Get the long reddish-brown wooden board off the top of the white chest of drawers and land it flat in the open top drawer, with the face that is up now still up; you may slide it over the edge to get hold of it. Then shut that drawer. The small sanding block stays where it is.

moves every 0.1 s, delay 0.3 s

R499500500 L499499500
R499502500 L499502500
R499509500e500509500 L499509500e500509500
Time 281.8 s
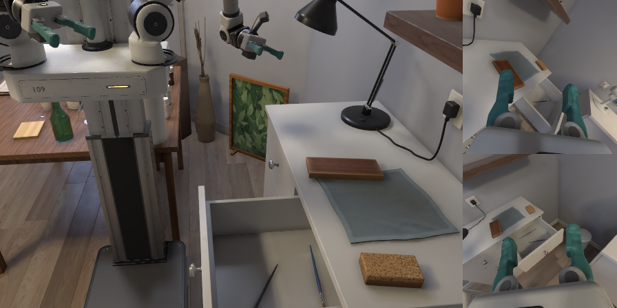C532 R427548429583532455455491411072e308521469 L527585523558510419425467443072e488510530

R499518499e500518500 L499518499e500518500
R499524499e500525498 L499524499e501524500
R499525499e499526496 L499525499e502525501
R499524500e499525497 L499523500e502524501
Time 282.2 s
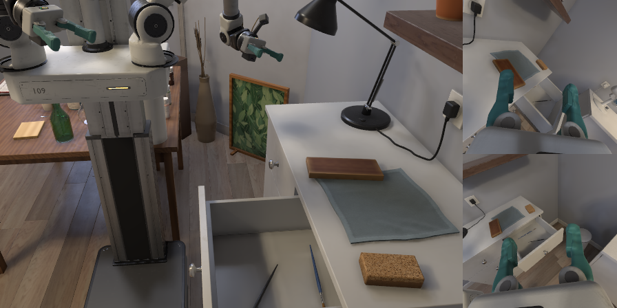C532 R427551429583532455455491411072e308522468 L527588523558510419425467443072e489512531

R499521500e500521500 L500520500e500521500
R499515500e501515505 L500515500e496517498
R499507500e502507506 Le495509498
hold
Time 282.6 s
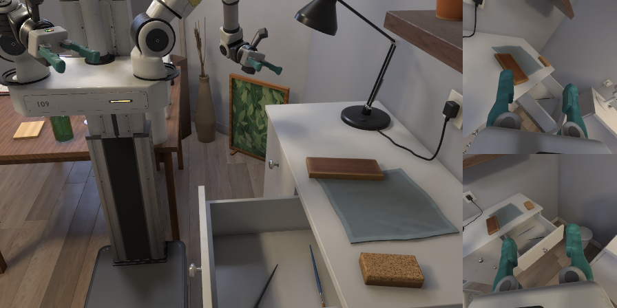C532 R427561429583532455455491411072e308533467 L527599523558510419425467443072e489522531

hold
hold
hold
L505504505501494500500
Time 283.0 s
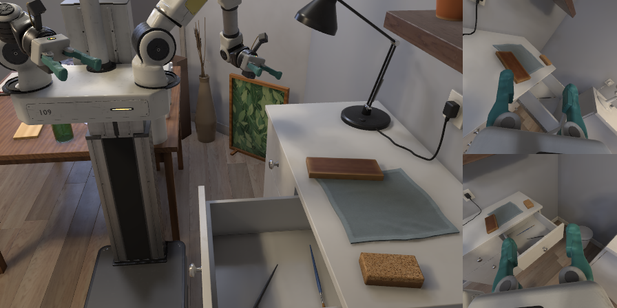C532 R427564429583532455455491411072e308537469 L528601523558510419425467443072e488526530

L512509510502486501496
L524515513502476503500
L534519513503468504488
L543521504504466507500
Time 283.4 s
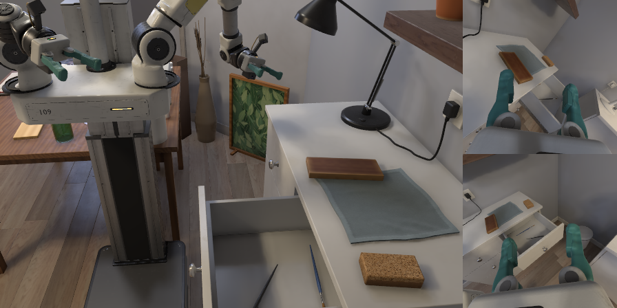C532 R427564429583532455455491411072e308537469 L529603525562511422428468438072e488526531

L548521493505466510493
L550519479505471513500
L549518469505477515494
L547517460506484517500e500495465
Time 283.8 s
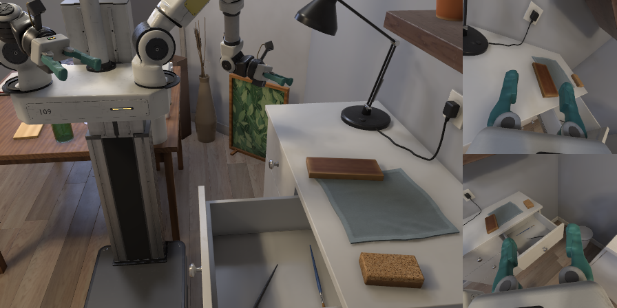C532 R427564429583532455455491411072e308537469 L545610528587519455462467414056e490527528

L544516455507489518494e501498467
L540515451509494518500e503502467
L537515447510498519500e506508464
L533517445511502519500e508514457
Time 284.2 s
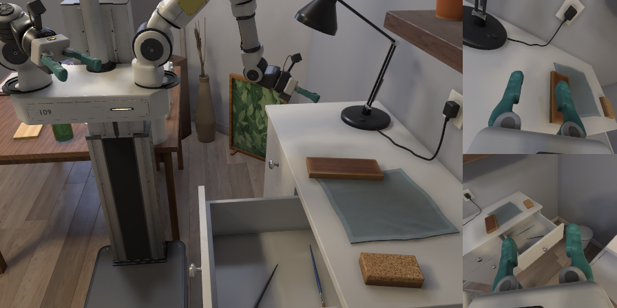C532 R427564429583532455455491411072e308537469 L565619515590540482495470405043e492525514

L531517443512505519500e509520455
L528518443513506518500
L524519446513507516500
L518516456510506512500
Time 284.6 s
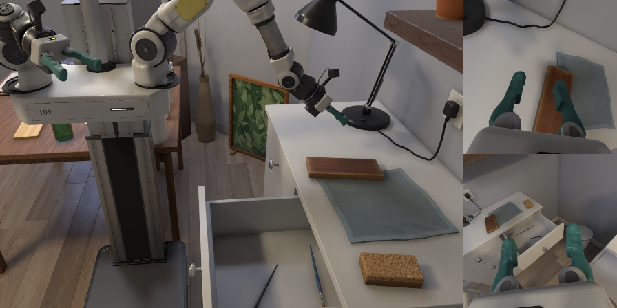C532 R427564429583532455455491411072e308537469 L581626494576564490502483402041e495528500

L511511470507504508500
L505504484504502504500
L501500495
R498499501
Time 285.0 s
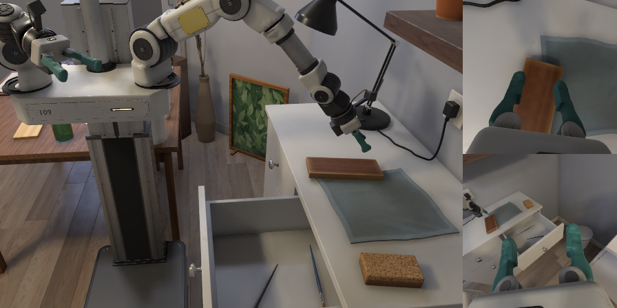C532 R427564428583533455455491411072e308537469 L591634474561579496496498400041e500540488

hold
hold
hold
hold
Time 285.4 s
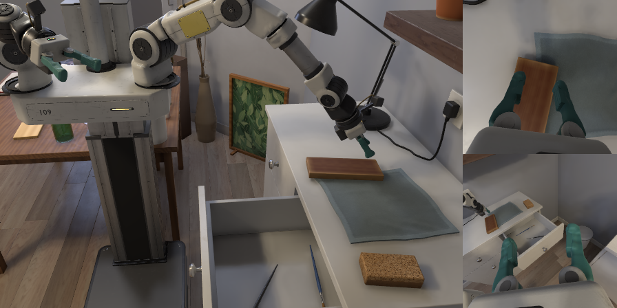C532 R427564428583532455455491411072e308537469 L592635472559581497495500400041e501543486

L498497501
hold
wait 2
L505504501
L513510500
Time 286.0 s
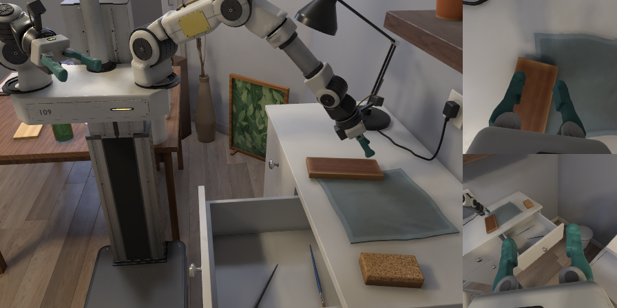C532 R427564428583533455455491411072e308537469 L592634472559581497495500400041e501543486

L522517500
L528523499
L528526499
L524525499
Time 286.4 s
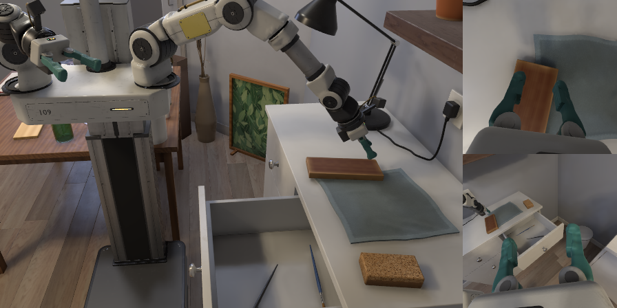C532 R427564428583532455455491411072e308537469 L594636471559581497495500400041e503546486

L513519501
L500514502
L485507504
L473502506
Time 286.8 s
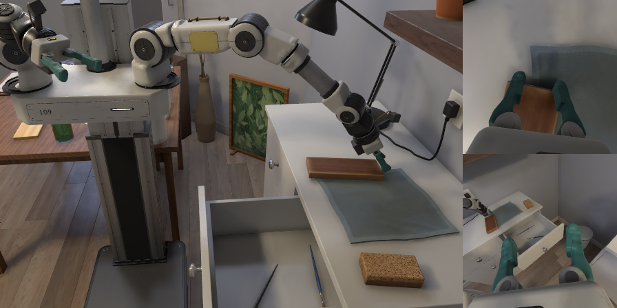C532 R427564428583533455455491411072e308537469 L606647471558581497495500400041e510565489

L465500508
L461500509
L461500510
L462500510
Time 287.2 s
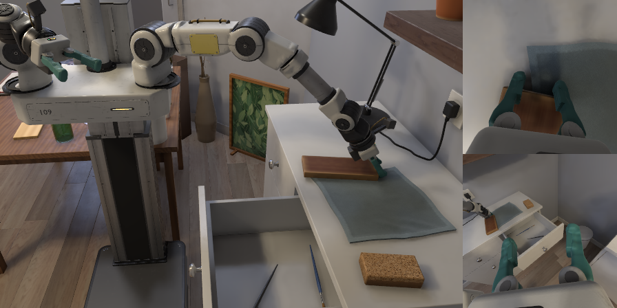C532 R427564428583532455455491411072e308537469 L602651472559581497495500400041e509563488

L465500509
L469500506
L474500504
L478500503
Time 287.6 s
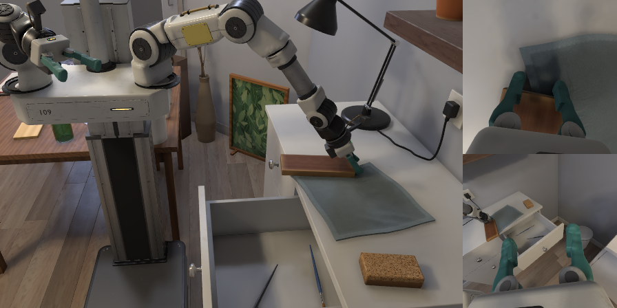C532 R427564428583532455455491411072e308537469 L586651475559580497495500400041e503551482

L484500502
L489500502
L494500501
hold
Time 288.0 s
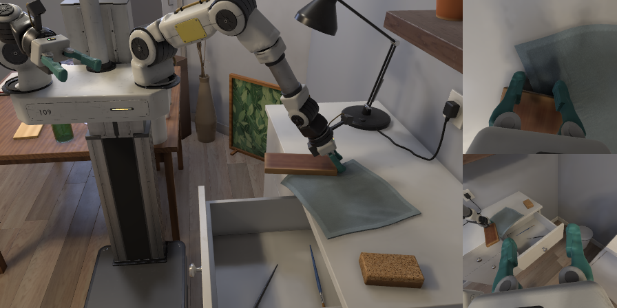C532 R427564428583533455455491411072e308537469 L576651477559580497495500400041e499546478

hold
L499499501
L500494500
L501487500499500499500
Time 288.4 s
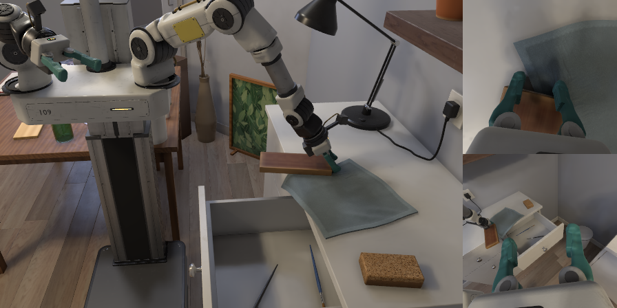C532 R427564428583533455455491411072e308537469 L573651477559581497495500400041e498545477

L499479499496498497500e496484509
L494474497491495495500e492479510
L485476492483491492500e488480504
L476483488476486489503e487485498
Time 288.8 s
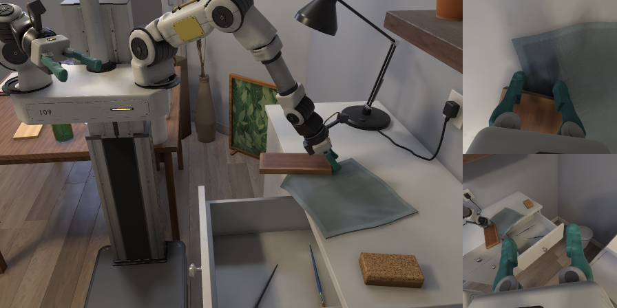C532 R427564428583533455455491411072e308537469 L574649477559580497495500400041e497543478

L471488486472482488500
L469490486472479487505
L468492485474477488500
L467494485475475489500
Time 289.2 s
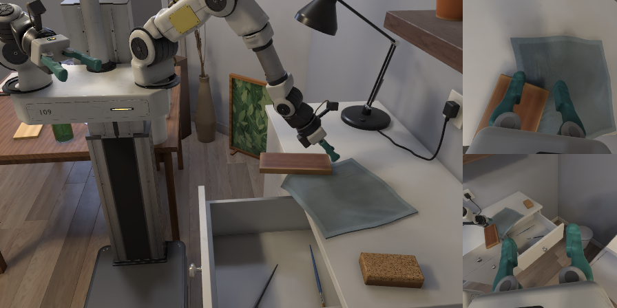C532 R427564428583532455455491411072e308537469 L568640473569572488506478403041e493535479

L466496486477472489500e488507479
L467498487480470488504e489511477
L468500489483469487500
L469503491486468487500
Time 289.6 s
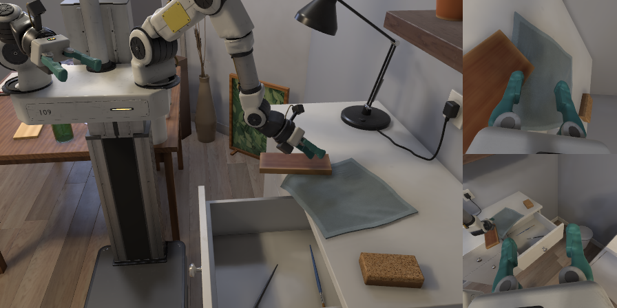C532 R427564428583533455455491411072e308537469 L555637467584554489527442423046e488534474

L472505493488467487500
L474507495490466485504
L476509497492466484500
L479511499494467483500
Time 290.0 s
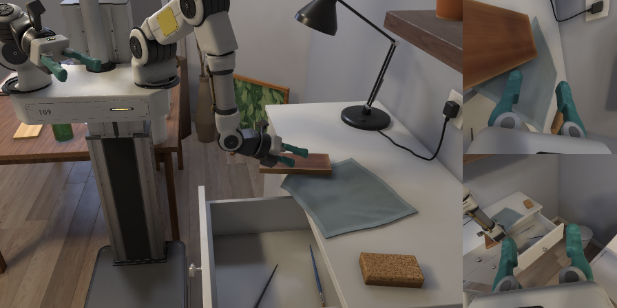C532 R427564428583533455455491411072e308537469 L543637462591538515541420456050e483540464

L482513501496468482500
L485514504497469481500
L489518507497469480500
L492520510498472480500
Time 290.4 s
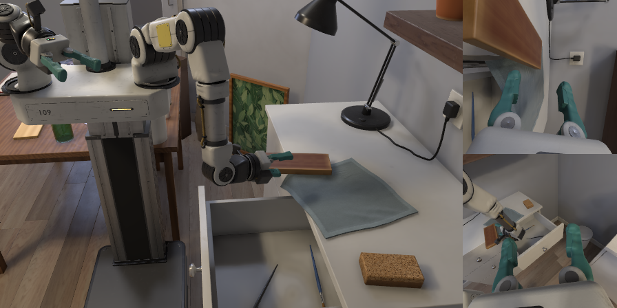C532 R427564428583532455455491411072e308537469 L533640460581523554535408485054e482553455

L495520511499478483500
L498516509500484488500
L500508505500492494500
hold
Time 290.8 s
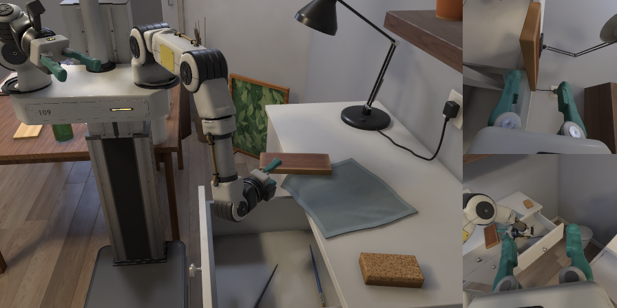C532 R427564428583533455455491411072e308537469 L528647462555505583511401499054e484575453

L499499501499500499500
L499499501
hold
L501499504500501500493
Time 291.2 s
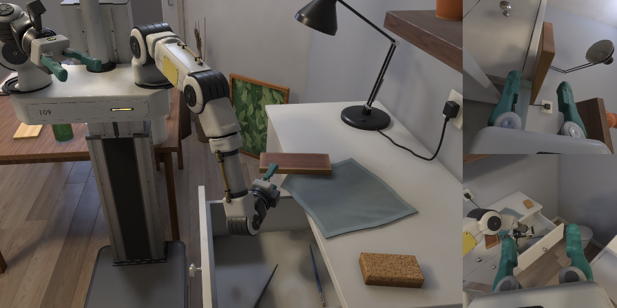C532 R427564428583533455455491411072e308537469 L528652464542500591500400499054e484585454

L504499509
L508499515500500500487
L511499522
L511500523
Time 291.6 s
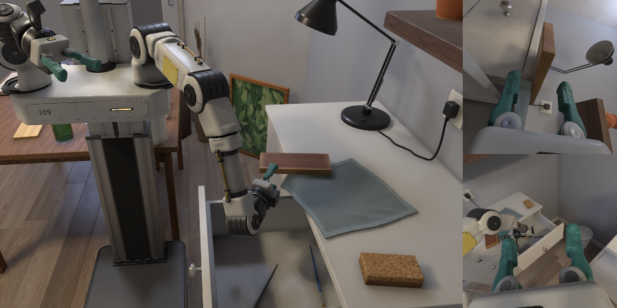C532 R427564428583532455455491411072e308537469 L528652465542500591500400500054e484585454

L509499520
L506499512
L502499506
hold
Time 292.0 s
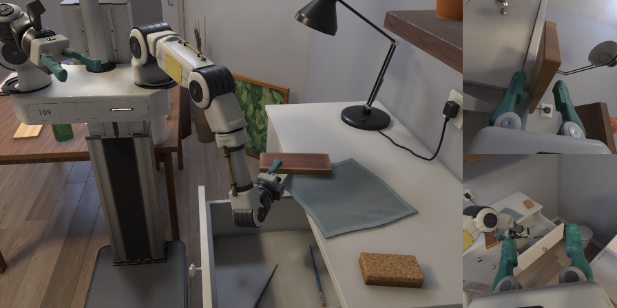C532 R427564428583532455455491411072e308537469 L532652473542500591500400500041e488583456

hold
L499499500500500500460
hold
hold
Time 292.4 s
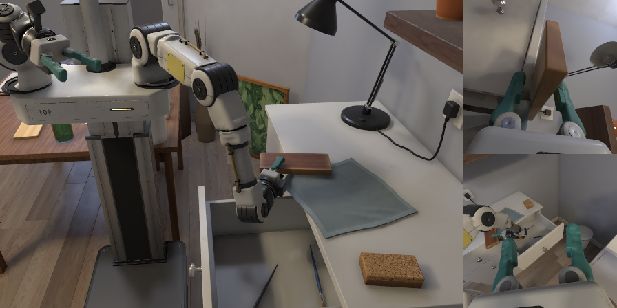C532 R427564428583532455455491411072e308537469 L534652476542500591500400500041e489582457

hold
hold
hold
hold
hold
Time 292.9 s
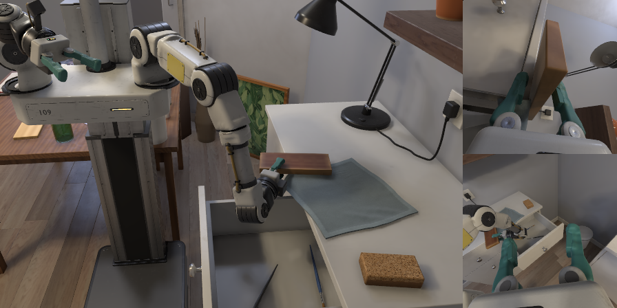C532 R427564428583532455455491411072e308537469 L534652476542500591500400500022e489582457

L499496501
L498489500
L496484500
L495481501
L496485501
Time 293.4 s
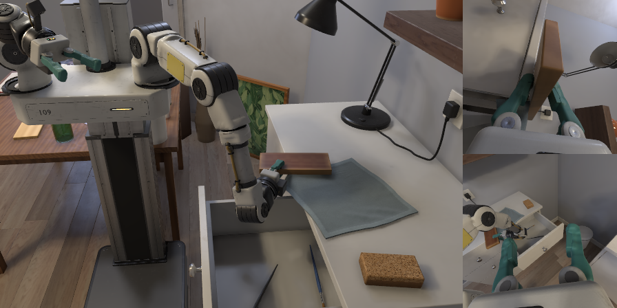C532 R427564428583532455455491411072e308537469 L534652476542500591500400500017e489581457

L498491501
hold
hold
hold
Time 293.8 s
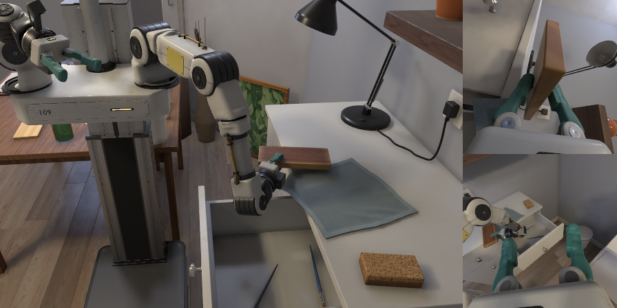C532 R427564428583532455455491411072e308537469 L532646475543500590500400500017e489575457

L496494492499502500500
L492490481498504502500
L489486469496510505500
L488484462493516507500
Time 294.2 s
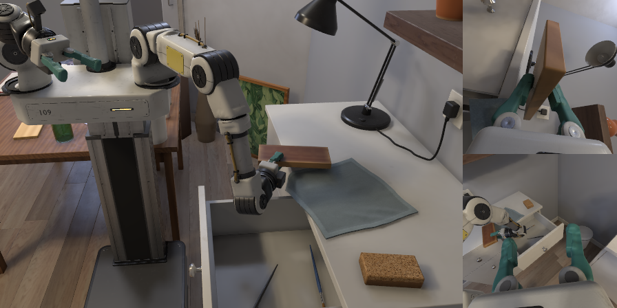C532 R427564428583533455455491411072e308537469 L532645475542500591500400500017e489574457

L490484459491521509500
L492486460490525511500
L494489462489526512500
L495491463489525512500
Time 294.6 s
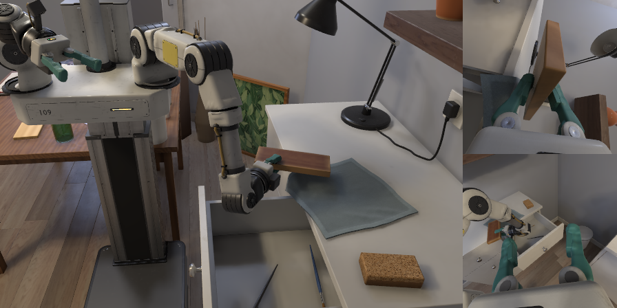C532 R427564428583533455455491411072e308537469 L529641464554509584507400506017e485566454

L496493463489525512500
L497495464489526512500
L498496467489526512500
L499497468489526512500
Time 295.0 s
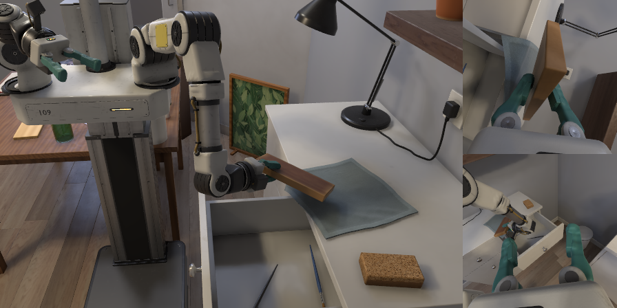C532 R427564428583532455455491411072e308537469 L527636447576531557528405514017e479551455

L499499471489526512500
L500500473489526512500
L501502475489526512500
L500504477489525512500
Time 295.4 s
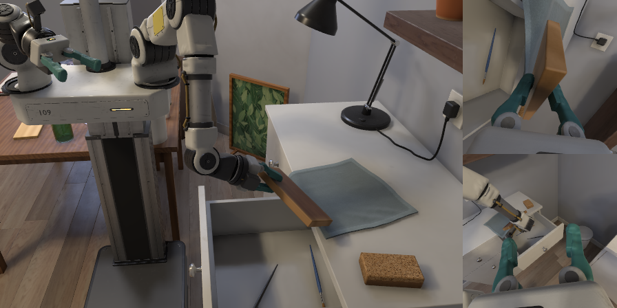C532 R427564428583532455455491411072e308537469 L526635432584552519550414514017e477539460

L500513480490521510500e518503512
L500524482492516508500
L501539488495509505500
L501550495498504502500
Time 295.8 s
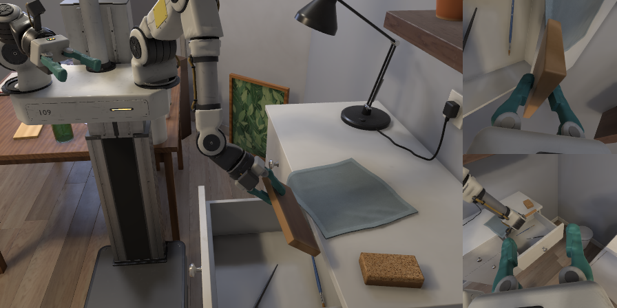C532 R427564428583532455455491411072e308537469 L526637421573565480567426504017e479533466

L502554500e519548487
L504553500
L511543500
L518535498
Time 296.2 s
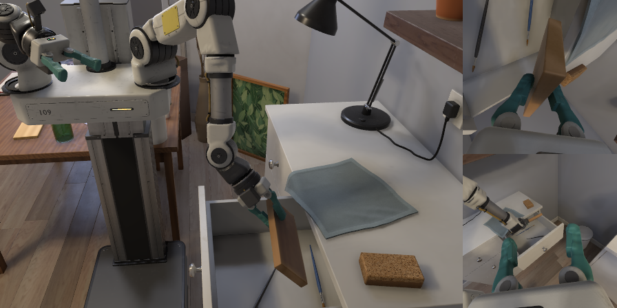C532 R427564428583533455455491411072e308537469 L526651415563569465573432498017e487544465

L524527497
L527524496
L527522495
L525520496
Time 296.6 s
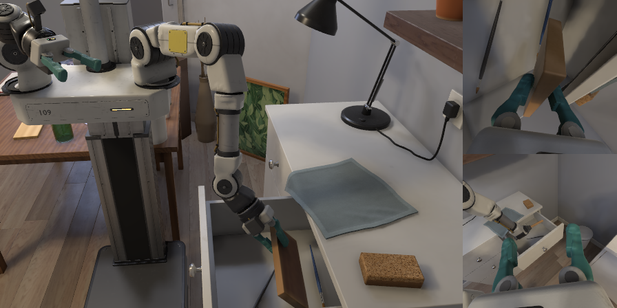C532 R427564428583533455455491411072e308537469 L531670414563569464573432497017e492562461

L520518498
L513516500e503523505
L506511501
L503507502499499500519
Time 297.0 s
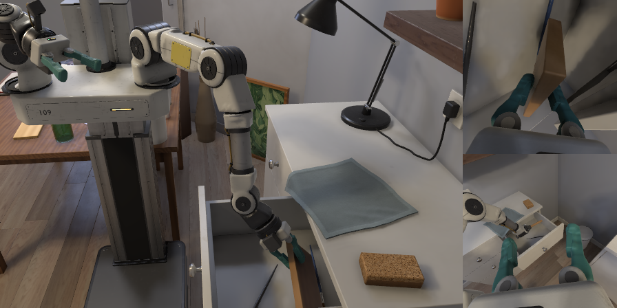C532 R427564428583533455455491411072e308537469 L541680411563569464573432497017e494574461

L500504502
L500501501500500500500
hold
hold
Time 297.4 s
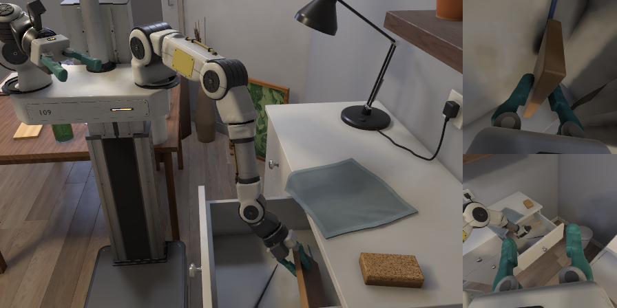C532 R427564428583533455455491411072e308537469 L545686411563569464573432498017e494581462

hold
L499499501500500500505
L498501501
L496504501500500500505
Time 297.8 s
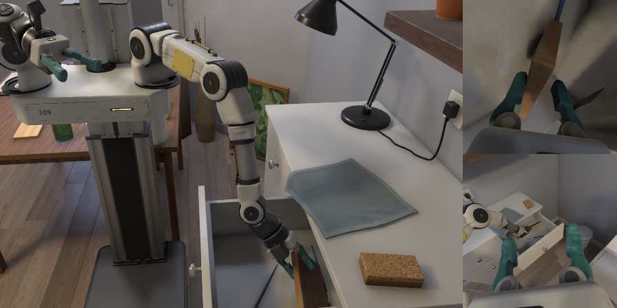C532 R427564428583533455455491411072e308537469 L545686411563569464573432498036e494582462

L494507501
L492510501
L490510502
L488509502
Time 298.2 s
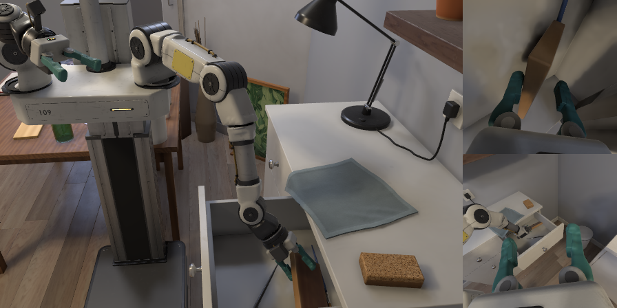C532 R427564428583532455455491411072e308537469 L544687411563569464573432498046e494583462

L486504501
L485502501
L488499501
L491499502
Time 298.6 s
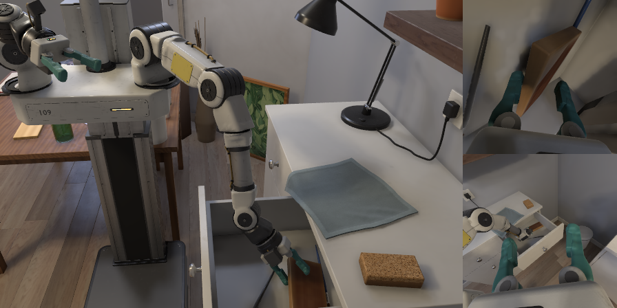C532 R427564428583533455455491411072e308537469 L541692411563569464573432498046e493586461

hold
hold
hold
L499492501
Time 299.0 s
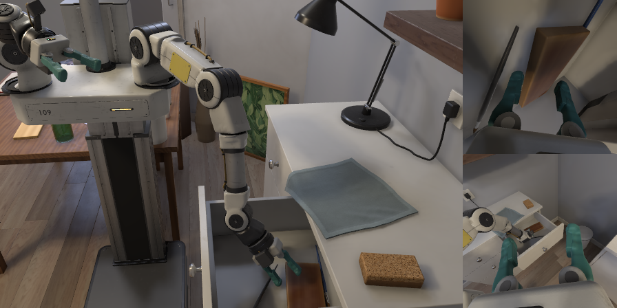C532 R427564428583532455455491411072e308537469 L536693411563569464573432498046e491585460

L499483500
L500467500
L500454501e505456503
L500442501e504447506
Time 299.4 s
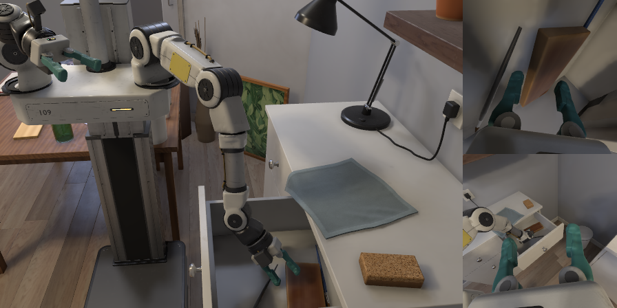C532 R427564428583532455455491411072e308537469 L535692411563569464573432498046e492584460

L500437502501502499500e499443508
L502441503503509496500e495447510
L505447507506516493500e495453514
L510455513510523490500e497460518
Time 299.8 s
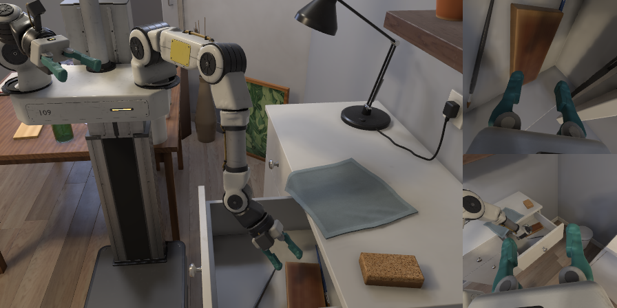C532 R427564428583532455455491411072e308537469 L535674411563569464573432498046e493567461

L515462519514526487500e499467521
L521469527518527485500
L524473532520525484500
L527479534523523484500
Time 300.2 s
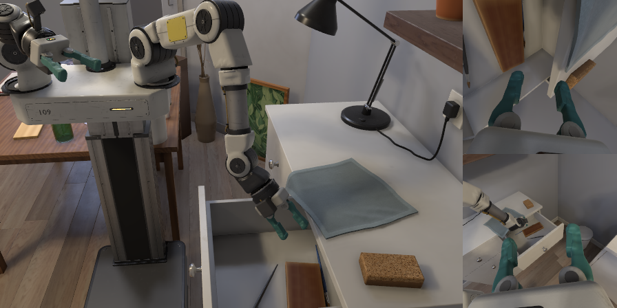C532 R427564428583532455455491411072e308537469 L537653414561567457564427478046e492547467

L528484535525520484500
L528488534527518485500
L528491534529516485500
L527495531530514487500
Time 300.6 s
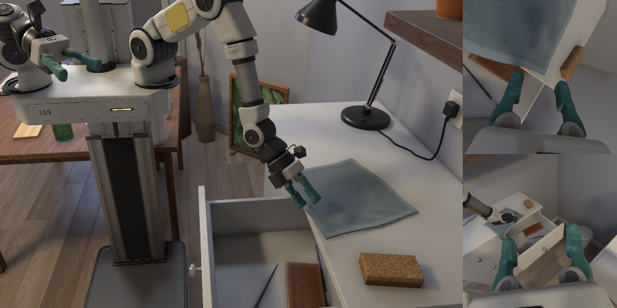C532 R427564428583532455455491411072e308537469 L547642426559567454533429438046e490537474

L526498528531513488500
L528503526531512489500
L529508524528511491500
L529517520520508494500
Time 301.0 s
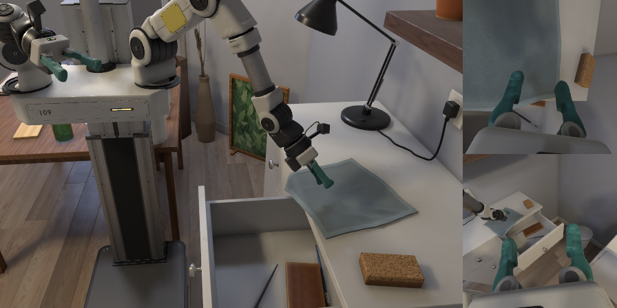C532 R427564428583532455455491411072e308537469 L558638440563571468502457410046e487535471

L526525515512504496500
L519527509
L510524503
L504517500
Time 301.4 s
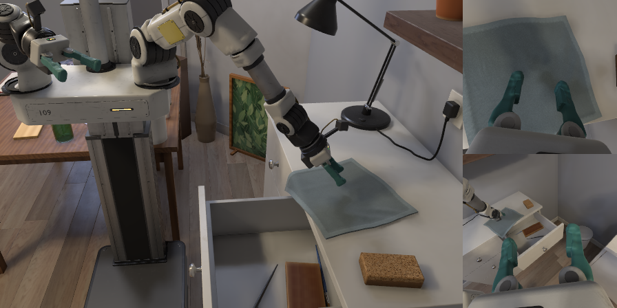C532 R427564428583533455455491411072e308537469 L570642449567573485484495401046e486544463

L503509499499500500500
L506503497500502500500
L511503495500504500500
L517503492500505500500
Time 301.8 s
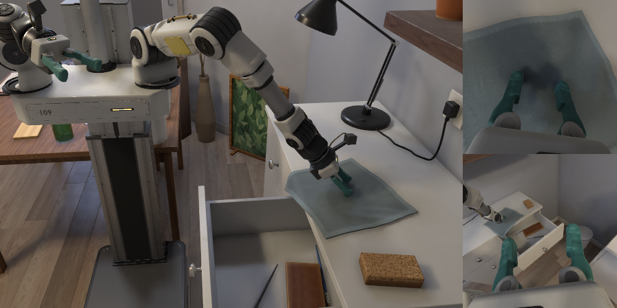C532 R427564428583533455455491411072e308537469 L577652451568572488483500402046e490555462

L521503491499506500500
L523504490499506501500
L524504490500506501500
L524504490500507500500
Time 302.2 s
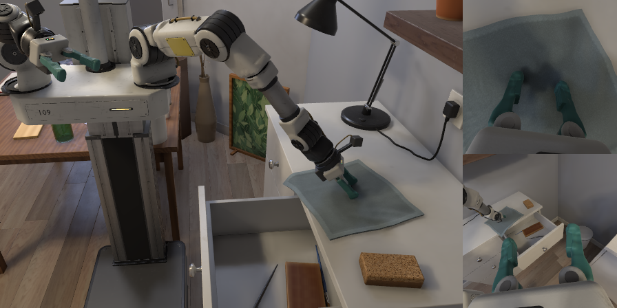C532 R427564428583532455455491411072e308537469 L581652449568572485478501402046e494557464

L525504489499507500500
L523503490499506501500
L520503492499505501500
L514503495499504500500
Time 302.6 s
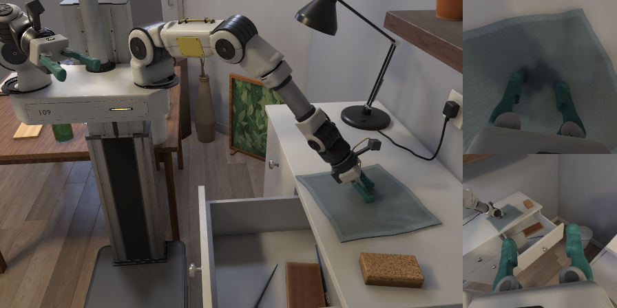C532 R427564428583532455455491411072e308537469 L590652445566572479469501405046e502561473

L509503497
L504503499500501500500
L501503500
hold
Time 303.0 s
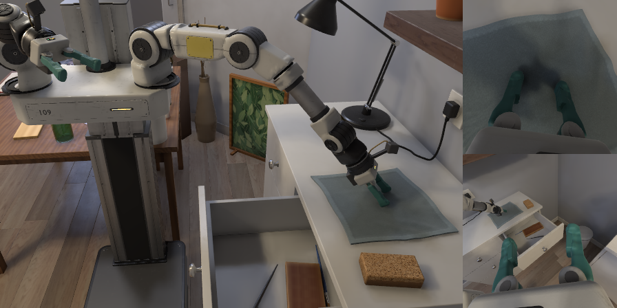C532 R427564428583532455455491411072e308537469 L599652442564572473462500408046e508569483

hold
L500497500
L498490501498499500500
L492481501493498500500
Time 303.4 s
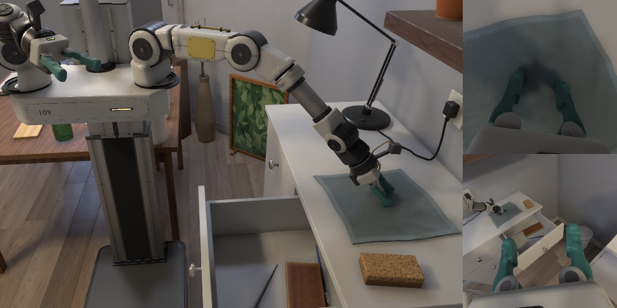C532 R427564428583532455455491411072e308537469 L600652441564572473461500408047e508571484

L482474503487496501500
L467472504478494502500
L454474505471491503495
L444478504469489504500
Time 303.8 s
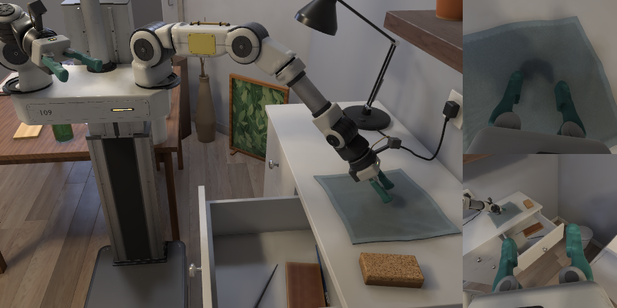C532 R428564428583533455455491411072e308537469 L598647442565570470462495408046e508566484

L439482501470489506489e489465515
L436485499472489507500e490472515
L436487497475489508494e490477511
L434490496477488508500e490482505
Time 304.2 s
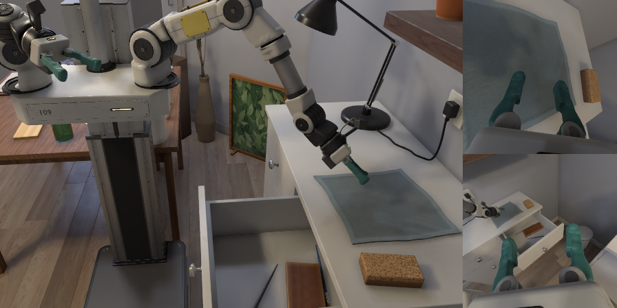C532 R427564428583532455455491411072e308537469 L579637443567557454475458413036e503546487

L433492495479487509494e490487498
L434496494482486509500e491492492
L433498492484485509494e493497488
L434501492485484509500e495503483
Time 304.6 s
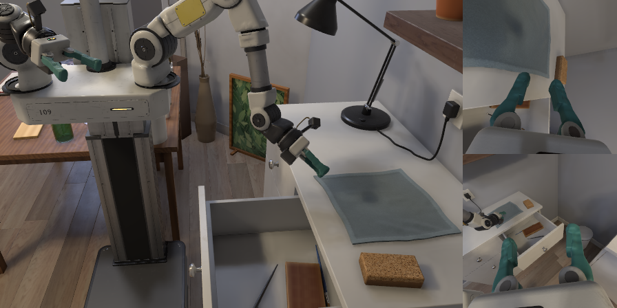C532 R427564428583532455455491411072e308537469 L553633442571547447494429429025e499536491

L434504492487483510494e496509477
L435508492488481510500e498517472
L436511491490479509496e499526467
L437515489491476509500e498536461
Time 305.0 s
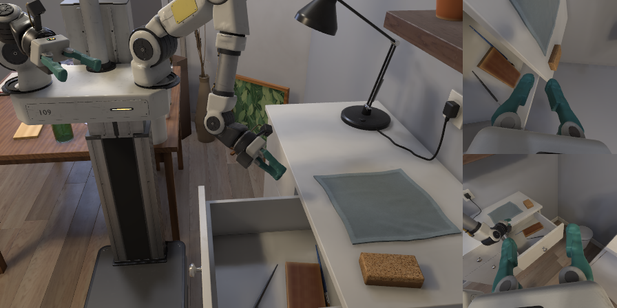C532 R427564428583532455455491411072e308537469 L526633438576545453518416448013e495534487

L439519489492474509495e494543458
L441525488493472508500e489552457
L444531488494471507500e484557460
L450538488495473506500e479560465
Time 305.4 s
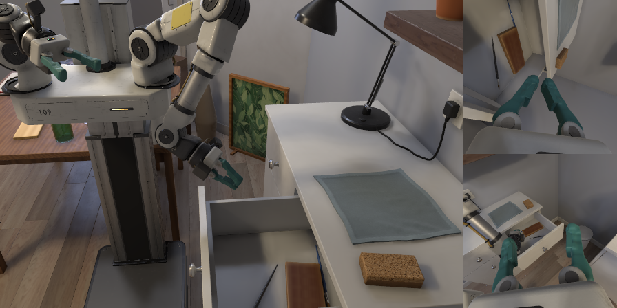C532 R427564428583532455455491411072e308537469 L501638434582550471542414470001e495543474

L458545487496476504500
L470551486497483502500
L480552486498490502500
L490545488
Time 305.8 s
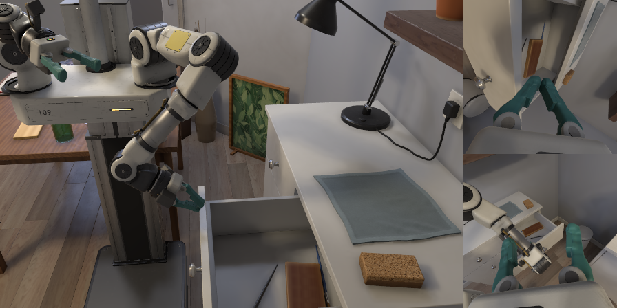C532 R427564428583533455455491411072e308537469 L479652428583556499556417497000e489566457

L496532492
L499516496
hold
L501500500
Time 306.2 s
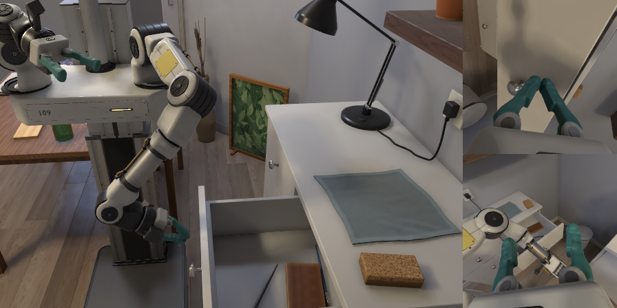C532 R427564428583532455455491411072e308537469 L472672422582557510556418506000e477585450

hold
hold
L500499500
L501499500
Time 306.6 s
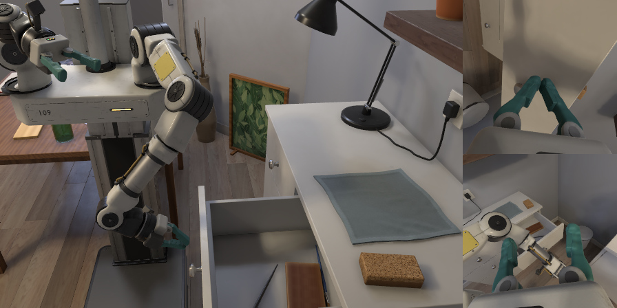C532 R427564428583532455455491411072e308537469 L472674422581557509557418506000e475588449

L503499501
L507499501
L513499502e508500504
L519499502e512499506
L525500503
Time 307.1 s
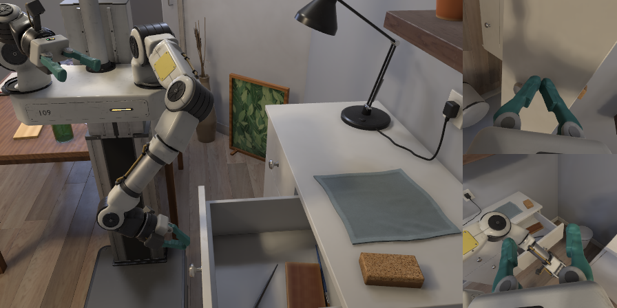C532 R427564428583532455455491411072e308537469 L472674422581557508557418506000e475588449

L530499503
L539499504
L549499505
L554499505e522490514
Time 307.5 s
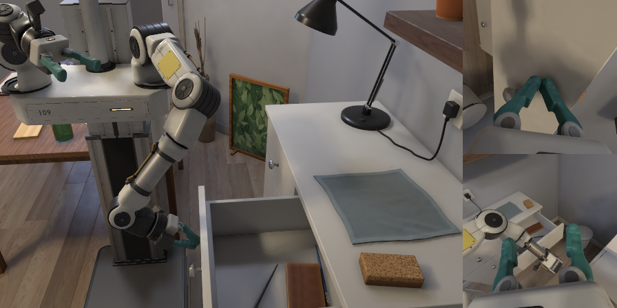C532 R427564428583532455455491411072e308537469 L479674422581558508558418506000e480587452

L555499505e522492516
L554499505e519493515
L553499505e517493515
L552499505e516494515
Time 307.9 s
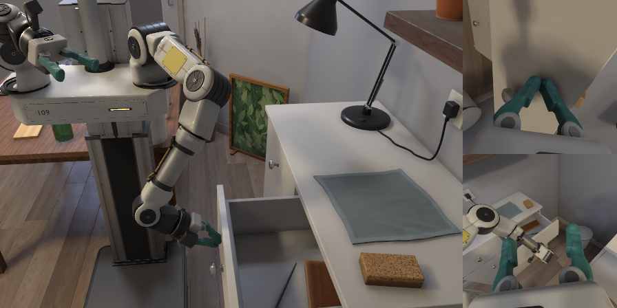C532 R426564428583532455455491411072e308537469 L494674424581558508558419506000e487583456

L552499505
L553498505
L553498505
L551498505
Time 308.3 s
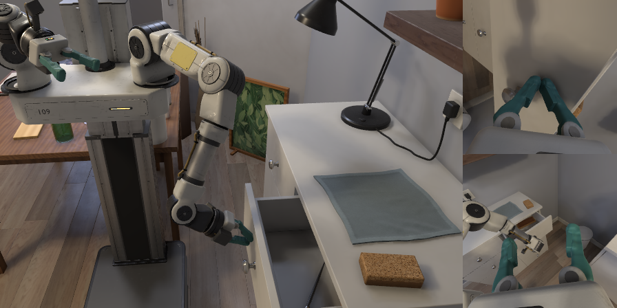C532 R426564428583532455455491411072e308537469 L514675426581558508558419506000e494581462

L546498505
L538498504e507503509
L530498503e506505508
L524498503
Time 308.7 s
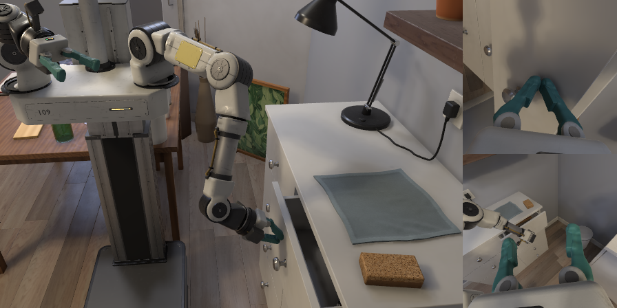C532 R426564428583532455455491411072e308537469 L533675428581558508558419506000e498579467

L521498502
L518498502
L512498501
L506498501
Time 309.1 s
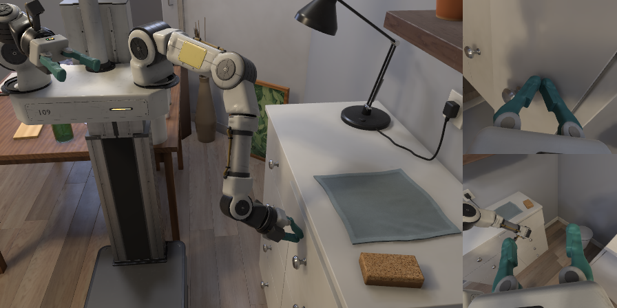C532 R427564428583532455455491411072e308537469 L544675429581558508558419506000e501580470

hold
hold
hold
L498498500
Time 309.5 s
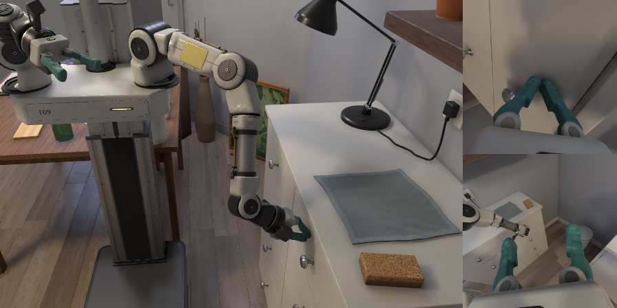C532 R427564428583532455455491411072e308537469 L548675429581558508558419506000e501580471

L489497499499500499539
L473495498
L460488497500500499540
L453477496500499500540e496481492
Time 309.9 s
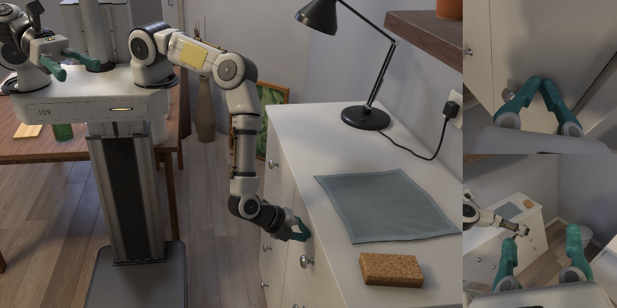C532 R427564428583532455455491411072e308537469 L548674429581558509557418506000e501580471

L451467496500499500540e496475495
L461468497500500500540e496477496
L473474499501500500533e497482498
L487485500e498490499
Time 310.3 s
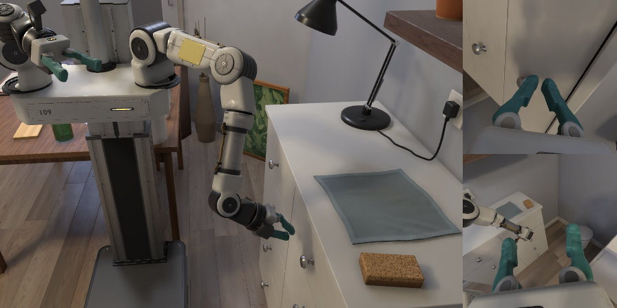C532 R427564428583532455455491411072e308537469 L534670428581558508557418507016e500575468

hold
L499498500
hold
hold
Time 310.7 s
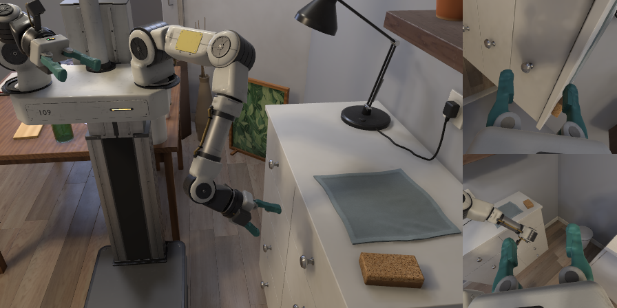C532 R427564428583532455455491411072e308537469 L523660427581558508557418506072e499567467

hold
hold
hold
hold
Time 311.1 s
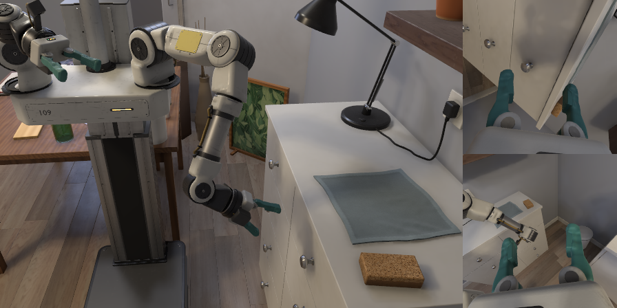C532 R427564428583532455455491411072e308537469 L522659427581558509557418506072e498567467

hold
hold
hold
hold
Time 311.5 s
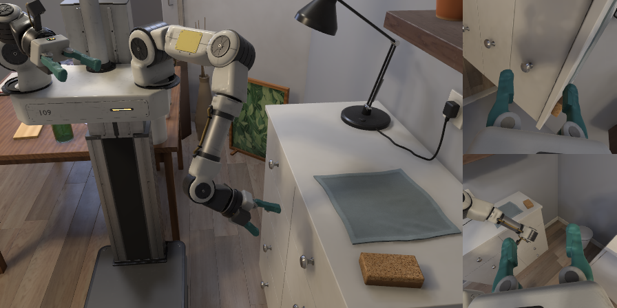C532 R427564428583532455455491411072e308537469 L522659427581558509557418506072e498567467

hold
hold
hold
hold
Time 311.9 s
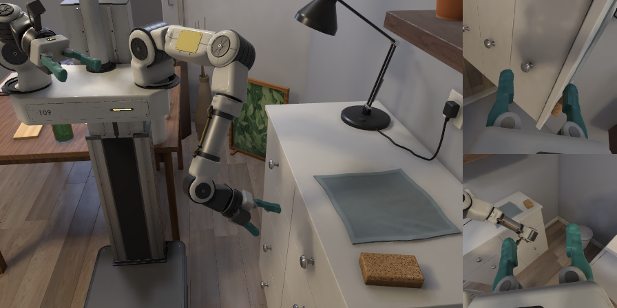C532 R427564428583532455455491411072e308537469 L522659427581558509557418506072e498567467

done
